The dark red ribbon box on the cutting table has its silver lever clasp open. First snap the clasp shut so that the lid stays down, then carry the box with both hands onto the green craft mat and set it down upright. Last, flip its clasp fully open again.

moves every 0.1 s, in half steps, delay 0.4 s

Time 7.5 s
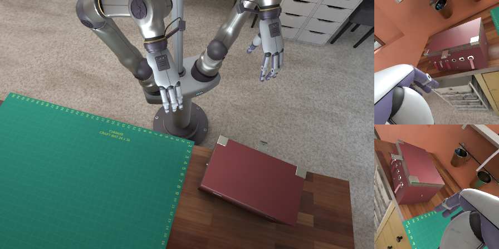C567 R490641339500600500533499405105t516488636i528615637m505616638r482616634 L567641369500600499467501594106t517512636i528385637m505384638r482384634

hold
Lt508496501i500496499m500499500
Lt540471501i501489495m500488499r500496499
Lt563438485i503473485m500473494r498484494
Lt556410463i504465475m500458482r497470485
Lt513403448i504469474m500460477r497470483
Lt486431458i502482482m500476483r497473480
Lt477464479m500487488
Lr499490490
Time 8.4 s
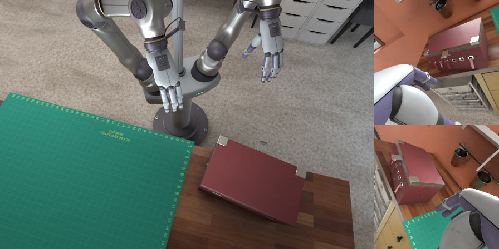C567 R490641339500600499533499405105t516488636i528615637m505616638r482616634 L567641369500600499467501594098t555487637i530373632m505372637r482379632

Lt491495499i500499498
Rt508504502i500504499m500501500 Lt495497499
Rt541529501i502517492m500512499r500505499
Rt563562486i503527485m500527494r498516494 Lt501500499
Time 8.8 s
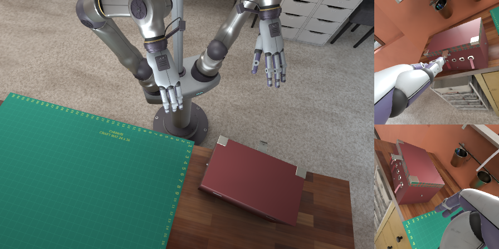C567 R490641339500600499533499405105t516488636i528615637m505616638r482616634 L567641369500600499467501594037t570391584i533342607m506334615r478344611

Rt556590463i504538472m500542482r497530486
Rt513597448i503527477m500540477r497530483 Lt501500500
Rt486569459m500524484r497528478 Lt498499500
Rt477536479i500503496m500513488 Lt498499500
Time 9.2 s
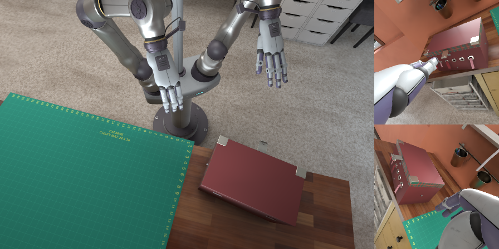C567 R490641339500600499533499405105t529494638i529620635m505618638r482617634 L567641369500600499467501594034t562386582i533341605m506330611r478340606

Rt485512495i500503497m500505494r499509490 Lt501500500
Rt491505498 Lt501500500
R496510489503498493500t495503498m500502497 L501504496498502500500t502501500
R492528471507492482500t497502499r500501500 L503508487496506503500t501500500
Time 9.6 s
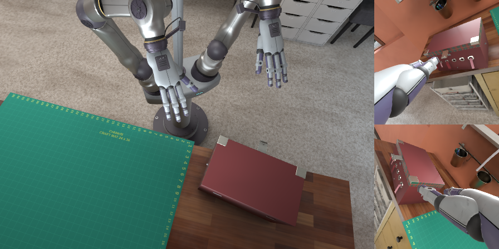C567 R490641339500600499533499405043t578601589i533656609m506665617r479651616 L567641369500600499467501594034t563386582i533341605m505330611r478340606

R485552448512486471500i500501499m500501498 L505514476495512505500
R479572427516482460500i500500499 L508522468491518508500t497499500
R475580417517480454500t501500500i500499500m500499501 L509526463491520508500t499500500
R474582413517480452500i500499500r500501499 L511526463491520508500
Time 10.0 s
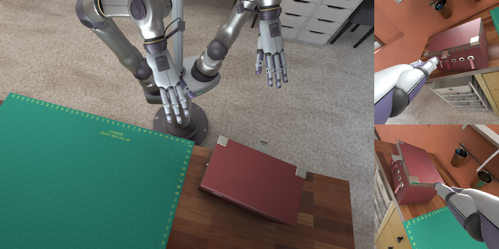C567 R490642338502600500533499406034t563613582i533659606m506670611r478660606 L567642368500600499468501595034t564386582i533341605m506330611r478340606

R480582414514486450500t499500500r500500499 L510526461489520508500t498499500
R489584417514492448500t498501500r500499500 L510526459490518510500
R504580422514502448500t499500500i500500501r500499500 L510528459490518510500
R523570432514514448500 L508526460491518508500
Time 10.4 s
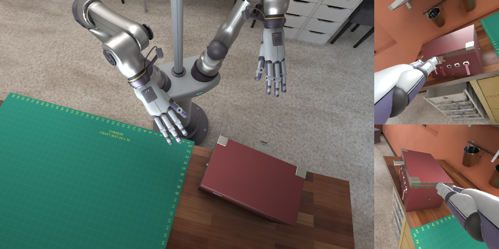C567 R487656325528595514546500411034t562614582i533659605m505671610r478661606 L569646362494600494479504598034t563386582i533341605m506330611r478340606

R538556447514524450500i500501500 L508524462491518508500
R550544455513530454500r500500501 L510526457491518508500
R558532464513536456500 L510526459489518508500
R560524465514538458500r500501500 L508526460489518508500
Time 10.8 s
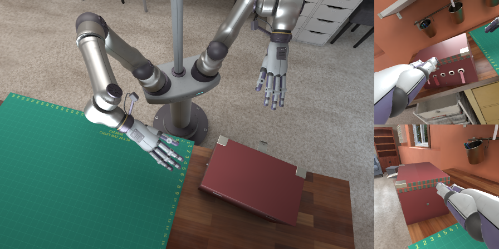C567 R487673307559576527551491414033t561614582i533658605m505670611r478660606 L571652353486598489494510599033t561385582i533341605m506330611r478340606

R565516466514538460500 L510526459491518508500
R565510466514538460500 L510526459491516506500
R564506464514538460500 L508526458491516506500
R559504461514536460500r500500499 L506524460491516508500
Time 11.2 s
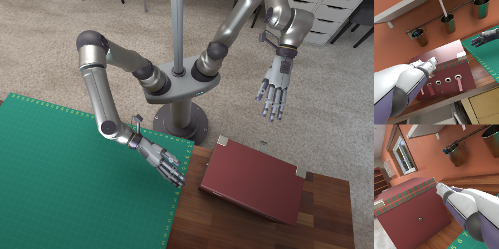C567 R498682297586548518528486405034t561614582i534659605m506670611r478660606 L572658344479597485507517598033t561385582i533341605m506330611r478340606

R548502466511530465500 L505520466493514507500
R532500475507522476500 L505514476497510505500
R520500486503514485500 L503508487
L501502496498500500500
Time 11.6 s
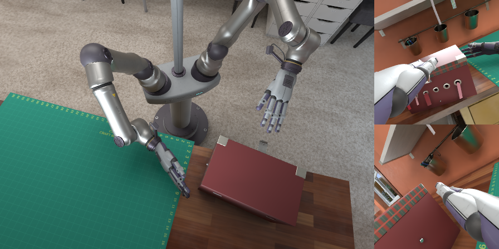C567 R512683287598519495496493400034t561614582i534659605m505670611r478661606 L574663334472594482519524595033t561385582i533341605m505330611r478340606

hold
L500500500500500500500
hold
hold
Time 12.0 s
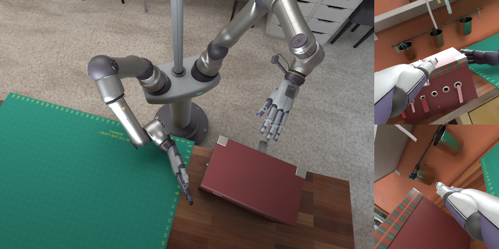C567 R519683281598502479479501402034t561614582i534659605m506670611r478661605 L575666329467593481525527593033t561385582i533341605m505330611r478340606

L500510500
L500522498
L499534496
L497542495
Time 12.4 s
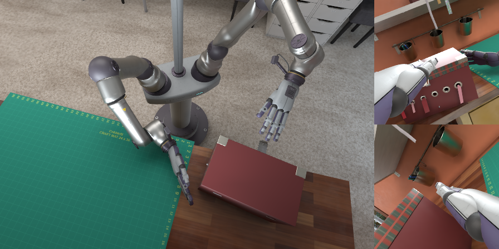C567 R520683281598501478478501402034t561614582i534659605m506670611r478661605 L575666329467593481525528593033t561385582i533341605m506330611r478340606

L496542493
L496538491
L496532489
L495526485
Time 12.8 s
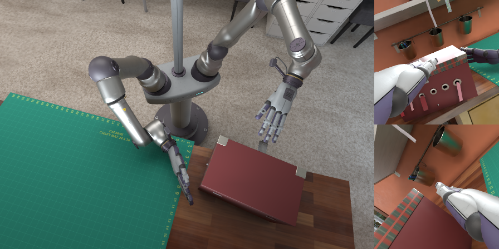C567 R520683281598501478478501402034t561614582i534659605m505670611r478661605 L575671328467593481525528593033t561385582i533341605m506330611r478340606

L495518485
L493512485
L493508487
L496506491
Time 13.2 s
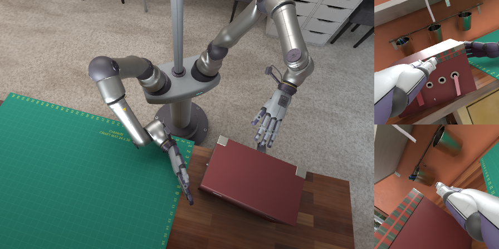C567 R520683281598501478478501402034t561614582i534659605m506670611r478661605 L574679326467592481525528593033t561385582i533341605m505330611r478340606

hold
hold
L504500511
L511500524500498502500m500499499
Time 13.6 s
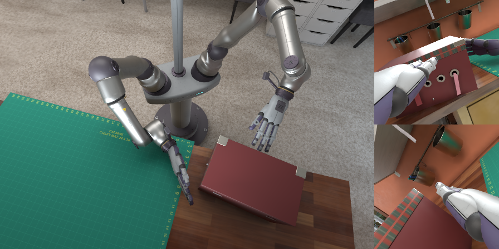C567 R520683281598501478478501402034t561614582i534659605m505670611r478661605 L572682323467593481525528593033t561385582i533341605m505330611r478340606

L527498533500496508500
L541498530501492516500
L554498503503486532500
L559498469501480545500
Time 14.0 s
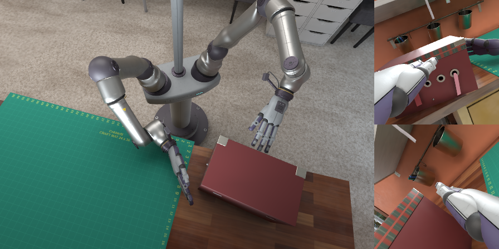C567 R520683281598501478478501402034t561614582i534659605m506670611r478661605 L573682323467592481525528593033t561385582i533341605m505330611r478340606

L562498453500478551500
L561494451501476553500
L559494447501476553500
L548494445499476553500
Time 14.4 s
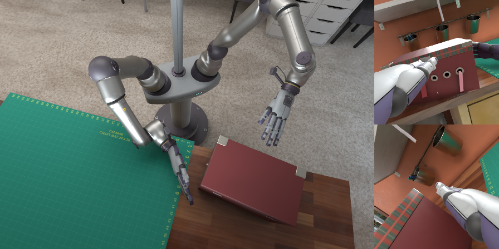C567 R520683281598501478478501402034t561614582i534659605m505670611r478661605 L580682328456587478515531594034t561385582i533341605m506329610r478340606

L533500442501476553500
L519504441501476555500
L498512439501476555500
L483516438499476553500
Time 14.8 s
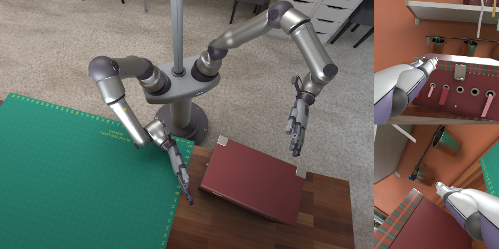C567 R520683281598501478478501402034t561614582i534659605m506670611r478661605 L593680317431565469486531594034t561385582i533341605m506329610r478340606

L475520438500478551500
L476520442499480547500
L481516457499484535500
L488510472501490524500
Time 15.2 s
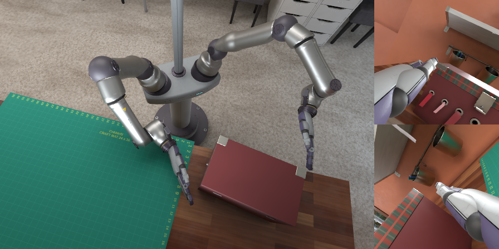C567 R520683281598501478478501402034t561614582i534659605m506670611r478661605 L596679304417533455459519589034t561385582i533341605m505329610r478340606

L495504487500494512500
hold
hold
hold
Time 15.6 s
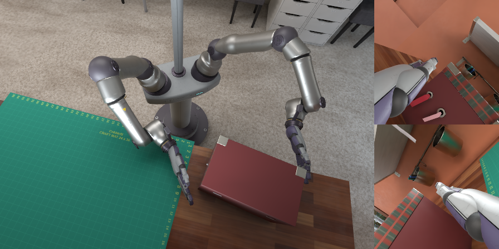C567 R520683281598501478478501402034t561614582i534659605m505670611r478661605 L592682291418505443443503582034t561385582i533341605m505329610r478340606

R520496506 L484500499
R537494513 L469502496
R542496514502498500500 L464500495
R537500509 L466500495
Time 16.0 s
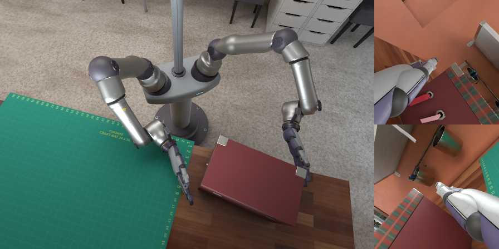C567 R520683281598501478478501402034t561614582i534659605m505670611r478661605 L591682289419500441441499581034t561385582i533341605m505329610r478340606

R534500507 L467500497
R532500508 L466500495
R531500510i500498502 L471500496i500501502
R533500510i500497503r500499501 L467498497i500501502m500501501
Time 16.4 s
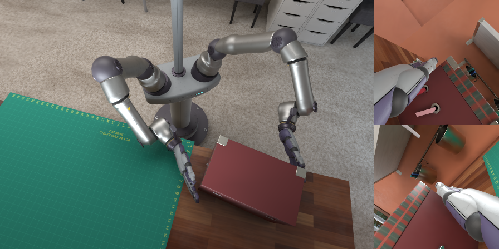C567 R526682283598501479479502402034t561614582i534659605m506670611r478661605 L586682289419500441441499581034t561385582i533341605m506329610r478340606

R529492510t499500500i499496505 L471490498r500504505
R524480509498492502500t499500502r500497504 L473480497m500503504
R522462508t498500502i500498503r501496506 L475464497i499506508m500504505
R520452508i500497504m500498503r501495507 L475450497i499506509r501505507
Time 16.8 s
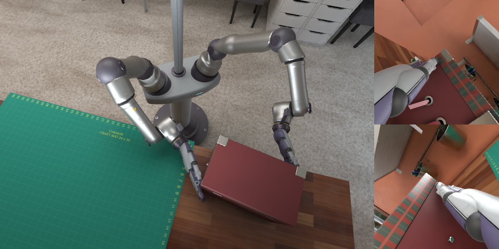C567 R531682283597500477477502403035t561614581i534662601m505670611r477664601 L581682288420501439439499580036t561385582i534338601m506328608r477336602

R520450508t500498503i499496505r501494508 L475448499i499507509m500505507r501506507
R520456506t501498503i499495506m500497504r501493509 L475454499i499507510m500505506r501507508
R520472508t501498503i499495506m500495506r501493508 L475470497i499510513m500506507r501508509
Rt501498503i499496505r501492509
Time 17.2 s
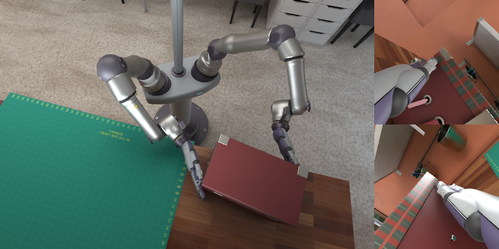C567 R532678284597501475475503403034t560616580i534662601m505672609r477665600 L580679288422501438438498578038t561385582i534336598m506327607r477336601

Ri499496506r501492509 Li498512514m500505506r500504506
Rm500497503r501494507
R520498508t501498503 L473496497498512498500i498512513r501505507
R508498511496490501500t501498503i499495507r501494507 L459496498498514498500m500503503r501508509
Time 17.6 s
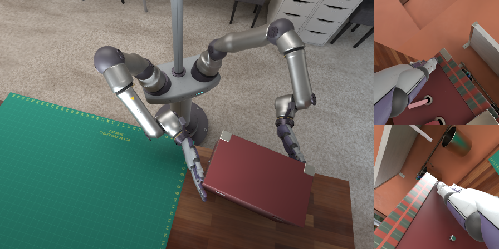C567 R532670284597501475475503403034t560615581i534660603m506672609r478662603 L581670288422501437437498578036t561385582i534337600m505329610r478339604

R488498513496492503500m500499501 L442496498i499510510r501507508
R457498517498494502500t503497503i499494507m500499501 L414496497496516499500i499509510m500501502
R431498520498496502500t501498503m500501499 L391494498496520499500m500501501r501507507
R417498521498496502500m500502498 L375494497496520499500m500500501r501506507
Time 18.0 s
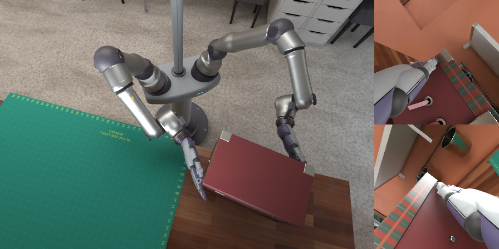C567 R531669283597500474474503403034t560615582i534662602m505668613r478660606 L581670288422500437437498578033t561385582i534341604m505331613r478338604

R413498522498498502500t502498503i499494507m500503497 L371496498498520498500i499509510m500501501
R408498521498498502500t502497503 L367496499497520496500i499509509m500500499r501506506
R410498520498498502500 L365496499495520497500i499508508m500503503r501505505
R412500520498498502500t501498502 L367496499496520499500i499507508r500504504
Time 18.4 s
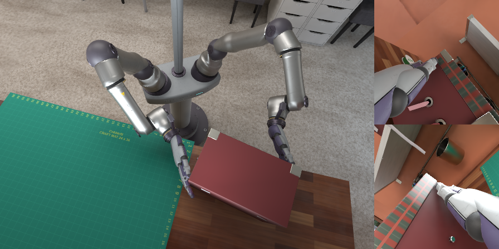C567 R518669285596500470470502404032t561614583i534659604m505667613r478660607 L568670288420500441441498580032t561385582i533342606m505331613r478341607

R412498520498498502500t502499501 L367496501498520498500i499508508m500503503r501504505
R408498519498498502500 L364496502498520498500i499508509m500499499
R410498519498500502500t502499500 L364498502496518499500i499508509m500498497r501504505
R412498518498500502500t503498500 L365498501496518499500m500498497r500503504
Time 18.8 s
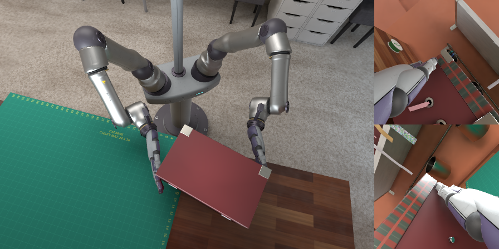C567 R495669288594500465465503407034t561614583i533658606m506670610r478659607 L545670287416501446446498584032t561385582i533343607m506331612r478342609

R409498517496498503500t502499500 L366496503496520499500i499507508m500499498
R409498517496498503500t501499500 L366498503496520499500
R411496516498498502500r501495506 L368498503498518498500r501506507
R411496516498498500500 L366496503498518498500r501507508
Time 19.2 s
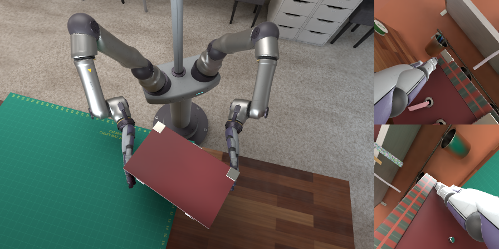C567 R471669292591500458458503409034t562614583i533659605m506670610r478659607 L521670287412500452452497588033t561385582i533342606m506331612r478340607

R409496515498500500500r501494507 L366496503496518499500
R411498514498500500500r501495507 L368498505496518499500r501505506
R411498514498498502500t500501500 L368500505496518499500
R411504512498498500500 L368506505496518499500
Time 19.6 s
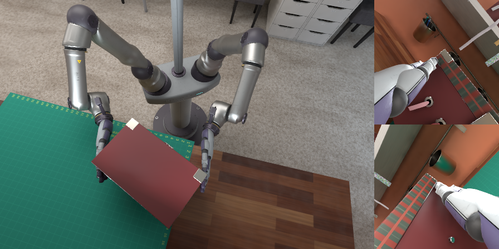C567 R448669295588501453453502412035t562613582i533659605m506670610r478660607 L498670287409500459459497591034t561385582i534341605m506330610r478338605

R417512513498498500500 L373514506498516498500r501504504
R445528509498496500500t499500500r501492509 L400530508498514498500r501505505
R470540504t501500500r501492509 L429544511r501504505
R496538499496492501500t499500500r501492509 L457542509r501504505
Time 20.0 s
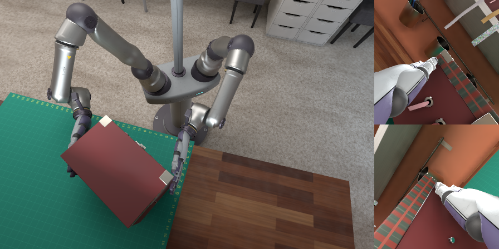C567 R425670298585501447447502415034t562613582i533658606m505670610r478662604 L474670286406500465465498594034t561385582i534341605m506330610r478339606

R510526500i499496504r501494506 L469528510498510498500i499509509
R518514498 L477516509
R518510498 L477512509i499509509
R518504498498490500500i499497504r501494507 Li499509510
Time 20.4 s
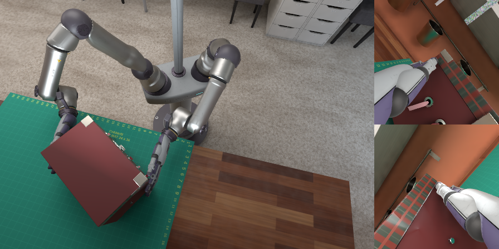C567 R408676300582502443443502418033t562614582i533658606m505670610r478660606 L456676286405500469469498595034t561385582i534341605m505330610r478340606

Rt498500501r501495506 Li499510510
Li499509510
Rr501494507 Li499508509
Rt498500502i499495506 L479502508i499506507
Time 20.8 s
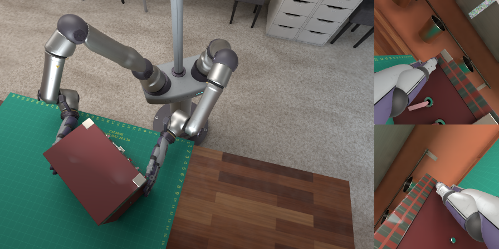C567 R407681300582501443443502418033t562614581i533658606m505670610r478660606 L455681286405500470470498595033t561385582i533343606m506330610r478339606

R518502496r501494507 L479506508r501504504
R518506496 L479510508
hold
L481508508r501504504
R520502498r501495506 Lr500502503
hold
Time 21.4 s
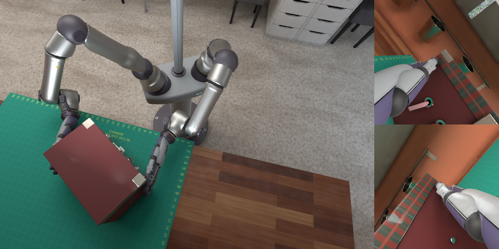C567 R407681300582501442442502418033t562614581i534659605m505670610r478660606 L455681286405500470470499595033t561385582i533342606m505330610r478340607

R516502499i499495506 L483508508i499507508
R504502499t497500502 L495508505
R488502500r501495506 L511506502
R470500504 L528506496r500502502
R455498509502494502500t501500500r500497503 L544506493500506500500i499505505r500500499
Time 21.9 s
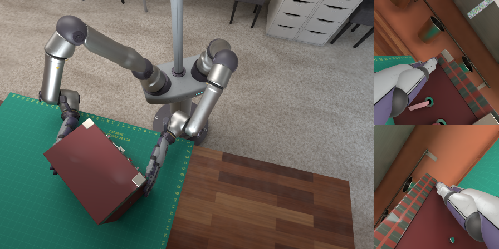C567 R407682300582501442442501418033t562615581i533659605m506670610r478660606 L455682286405500470470500595033t561385582i533342606m505330610r478340607

R459484527505490513500t502500499i500503497r500503497 L552504504493510493500i500498498r500497497
R474468544506484527500i501504495r499505494 L550506522484514483500i501494493r500497497
R491450557508480539500t501500499 L543508538478518474500i501493492r500498498
R502444561510478547500t501500499i500502497 L532512545476522470500
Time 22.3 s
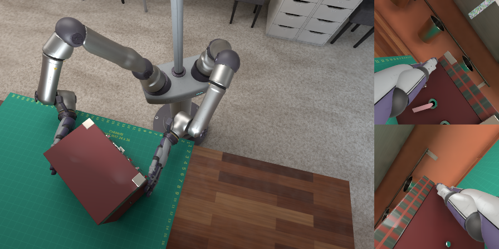C567 R404682300584501445445501416031t559614583i533654610m505670610r478656612 L458682286404501472472500596030t561385582i533347612m505330610r478343610

R505438566510476551500 L530512547473522467500r500499498
R503438563510474551500t499500500 L523516542473520467500r500500499
R502434561510474549500t499500500 L518516537473520467500
R504432560510474549500 L511518532470518465500
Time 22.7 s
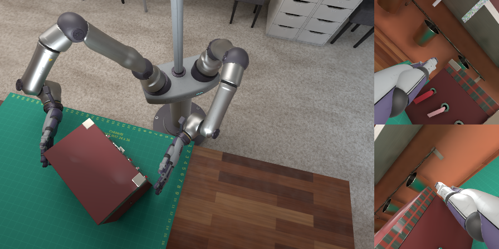C567 R398676309587519454454496411033t561614582i533658607m506670610r478659607 L468684290402510481482512598032t561385582i533343608m506330610r478340606

R507438554510476551500 L506520529470516465500
R513450542510476549500 L501522524472516465500
R524460530512474549500 L499520523470516465500
R531474514512474549500 L494520520470514465500
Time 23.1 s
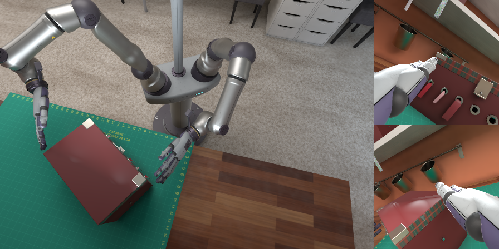C567 R398664324579554472474489404033t561614582i533659605m506670610r478660606 L474688300405531491502534594033t561385582i533341605m506330610r478340606

R539488500510476549500 L491518518470512465500
R544496493510476549500 L491516516471512467500
R546500486510478547500 L492512512473512469500
R548500484509478545500 L492510510473510469500
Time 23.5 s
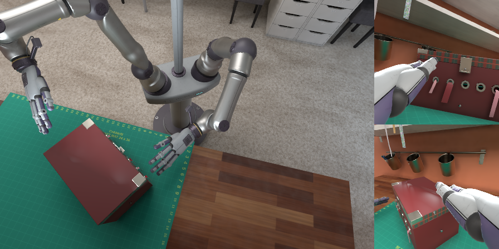C567 R400654335557582490496491400034t561614582i533659605m505670610r478660606 L475694305416553492524551582033t561385582i533341605m505330610r478340605

R544506485506480542500 L492508512471510467500
R536516486505484534500 L490506512470512465500
R523524491502490520500 L482502512473512469500
R509528496 L473500510478508474500
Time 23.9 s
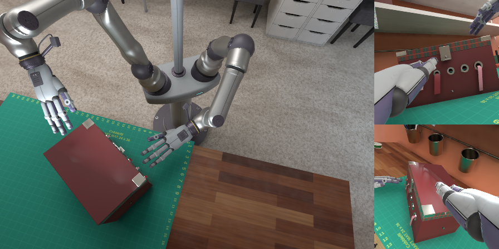C567 R407653335524597505514502401034t561614582i533659605m505670610r478660606 L474698309430570486545559567033t561385582i533341605m506330610r478340605

R502528500500498502500 L465500509487504484500
R500528500 L461500510494502493500
R500522500 L469500506
R500516502 L478498504
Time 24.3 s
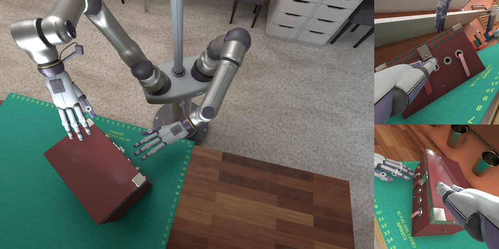C567 R414657332499599511524511404034t561614582i533659605m506670610r478660606 L472700310447581474565558549033t561385582i533341605m505330610r478340605

R500512500m500498503 L490500502
R500508500502500500500
hold
Rm500498502
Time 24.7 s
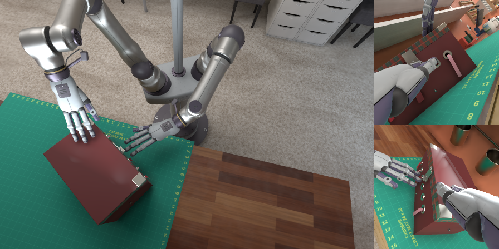C567 R414662332498599510525511404034t561614582i533659605m505672609r478660606 L465700312453583470570556545033t561385582i533341605m506330610r478340605

Rm500498502
hold
Rm500496505 L502498498
Rm500495506 L499498496
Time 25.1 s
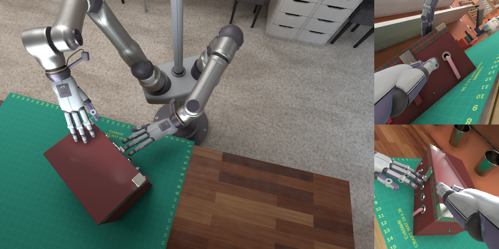C567 R414663332498600508525508403034t561614582i533659605m506672608r478660606 L463700312453583470570556545033t561385582i533341605m506330610r478340605

L497500496
Rm500495506 L495500497
Rm500495506 L497500495
Rm500494507 L497500495
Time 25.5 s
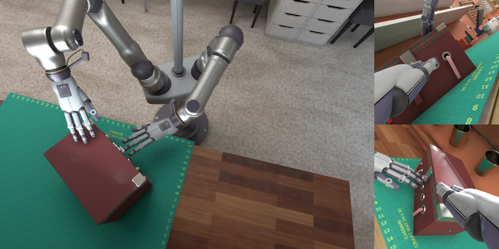C567 R414663332498600508525508403034t561614582i533659605m505672608r478660606 L463700312453583470570556545033t561385582i533341605m506330610r478340605

L495500495
L495500497
R500500500500500500500m500494507 L500502500
R500500500m500493508 Lm500499499
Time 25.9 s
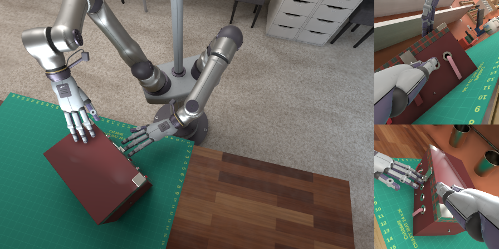C567 R414663332498600508525508403034t561614582i533659605m506671609r478660606 L463700311453583470570556545033t561385582i533341605m505330610r478340605

hold
hold
Lm500501502
Rm500496504
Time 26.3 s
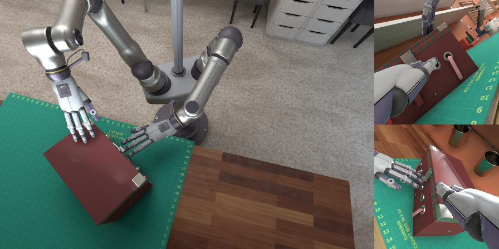C567 R414662331499600507525507403033t561614582i533659605m506670611r478660606 L462699311452583470570556544033t561385582i533341605m506331611r478340605

Rm500497504 L500498500m500501501
L500490500m500499500
L500484500
Rm500497503 L498482500
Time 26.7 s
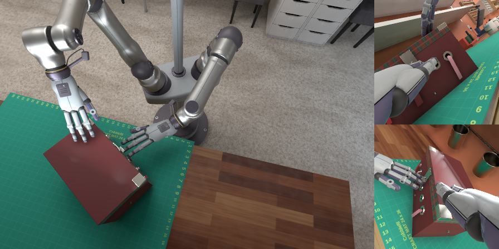C567 R414662331499600506525507403033t561614582i533659605m506669612r478660606 L463699311453583470570556545033t561385582i533341605m506330611r478340605

L498484500m500499498
Lm500499498
Rm500498502 L500494500m500496495
hold
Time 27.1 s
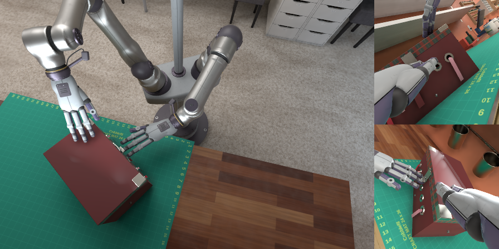C567 R414662332499600506525507403033t561614582i533659605m505669613r478660606 L463698311453583470570556545033t561385582i533341605m506330611r478340605

Rm500498502 Lm500497496
L500496500
L500490502m500497496
Rm500498503 L503488504m500495494
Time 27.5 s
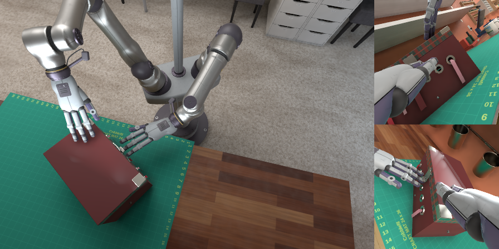C567 R414662331499600507525507403033t561614582i533659605m506669612r478660606 L463696311453583470570556545032t561385582i533341605m506333614r478340605

L506490507m500494493
L510492508
Rm500498502 L512490510498502500500m500493491
L513490512m500492490
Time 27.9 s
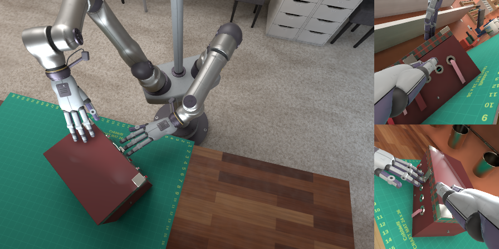C567 R414662332499600507525507403033t561614582i533659605m506669611r478660606 L463695311453583471570555545032t561385582i533341605m506334615r478340605

R500504500 L513492514m500491489
L511498512m500490488
L507510507
L503518504m500493489
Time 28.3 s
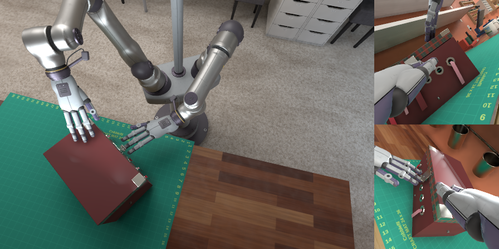C567 R414662332499600506525507403033t561614582i533659605m506670612r478660606 L465694313454584471571555545031t561385582i533341605m505334616r478340605

L498522498
L492518491
Rm500499502 L484510483m500499497
L482500481m500501500
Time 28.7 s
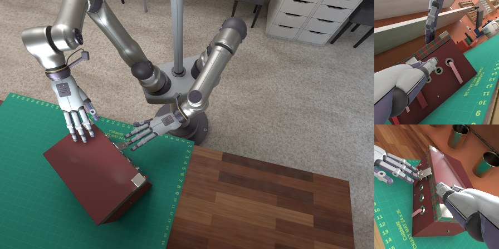C567 R414662332499600506525507403033t561614582i533659605m506670611r478660606 L467694315453584471571555545034t561385582i533341605m505330611r478340605

L487488488m500504506
Rm500499501 L497480496m500505507
Rm500499500 L507474507m500504506
Rm500500499 L513474514m500501501
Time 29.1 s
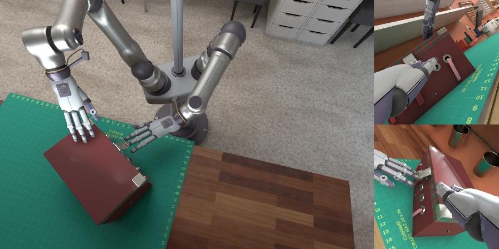C567 R414662332498600507525507403033t561614582i533659605m505670611r478660606 L465698314453583471570555544036t561385582i533341605m505324602r478340605

Rm500499501 L515472515
Rm500498503 L513474514m500497497
L510474510
L506478507m500498497
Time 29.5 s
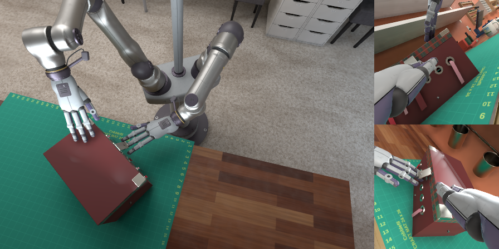C567 R414662332498600507525507403033t561614582i533659605m505670611r478660606 L464694313453583471571555544033t561385582i533341605m505332613r478340605

Rm500498502 L503486504m500500499
Lm500497496
Lm500496495
Lm500495494
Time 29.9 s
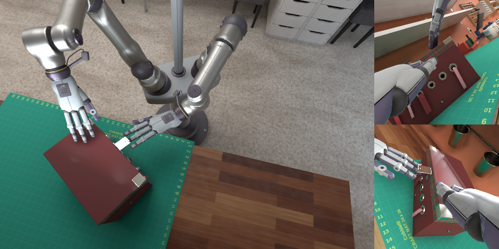C567 R414662332499600507525507403033t561614582i533659605m506670611r478660606 L467688316453583471570555544033t561385582i533341605m505330612r478340605

L502500500m500495494
L504506501
R500500500m500498503 L511512504m500496494
R500490502 L526516505500500500500m500498496
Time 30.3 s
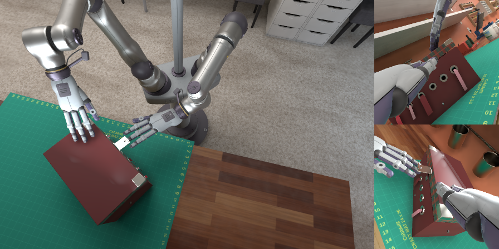C567 R414662332499600506525507403033t561614582i533659605m506670610r478660606 L468687316453584471571555545033t561385582i533341605m505332613r478340605

R503478504 L543512501501500496500m500498496
R504462507m500499500 L565500491506500491500m500501501
R507450515m500501498 L581482479509502486500m500502503
R513438532 L594462469514500479500m500502504
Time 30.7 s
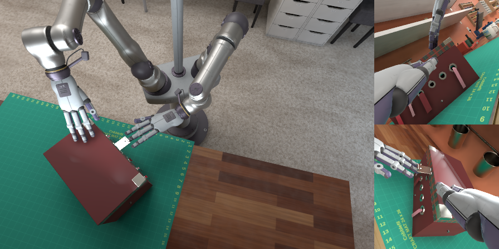C567 R414662332499600507525507403033t561614582i533659605m505670611r478660606 L469689317454584471571555545034t561385582i533341605m505329609r478340605

R520430547 L598448461517498474500
R527426560m500501499 L597442458517498472500
R527432560 L588450460515498474500
R518450549502502500500 L563462471510498482500m500500499
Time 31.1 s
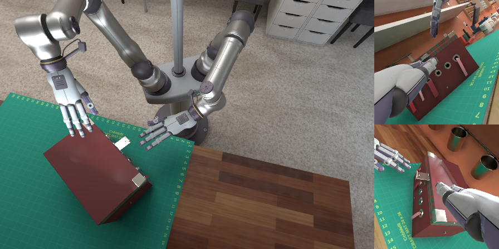C567 R415653334498600508525508403033t561614582i533659605m505669612r478660606 L485687314460588476575547546034t561385582i533341605m505329609r478340605

R512472528 L537478482506498489500m500499499
R507488513 L517490492503500493500m500501500
Lm500501501
Lm500501501
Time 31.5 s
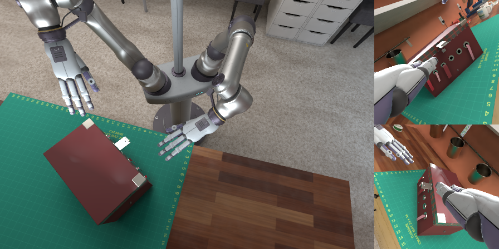C567 R420638346498600507524507403033t561614582i533659605m505670610r478660606 L505676307477596486581527552034t561385582i533341605m506330611r478340605

L498500498
hold
hold
hold
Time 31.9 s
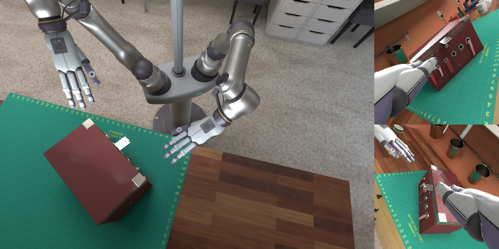C567 R421636349499600508523508403033t561614582i533659605m505670610r478660606 L509674305481597488582522552033t561385582i533341605m506330611r478340605

hold
hold
hold
hold
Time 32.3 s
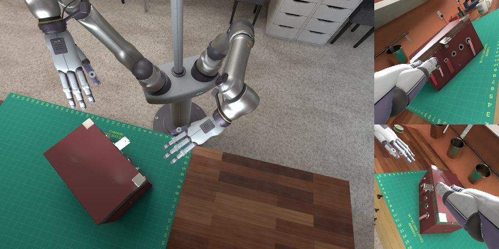C567 R421636349499600508524508403033t561614582i533659605m506670610r478660606 L509674305481597488582522552033t561385582i533341605m506330611r478340605

hold
hold
hold
hold
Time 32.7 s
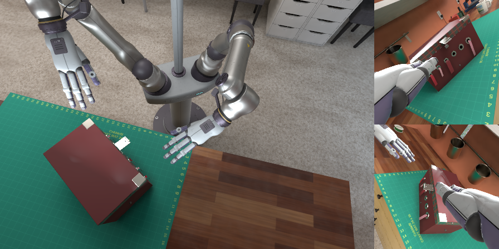C567 R421636349499600508524508403033t561614582i533659605m505670610r478660606 L509674305481597488582522552033t561385582i533341605m505330611r478340605

done
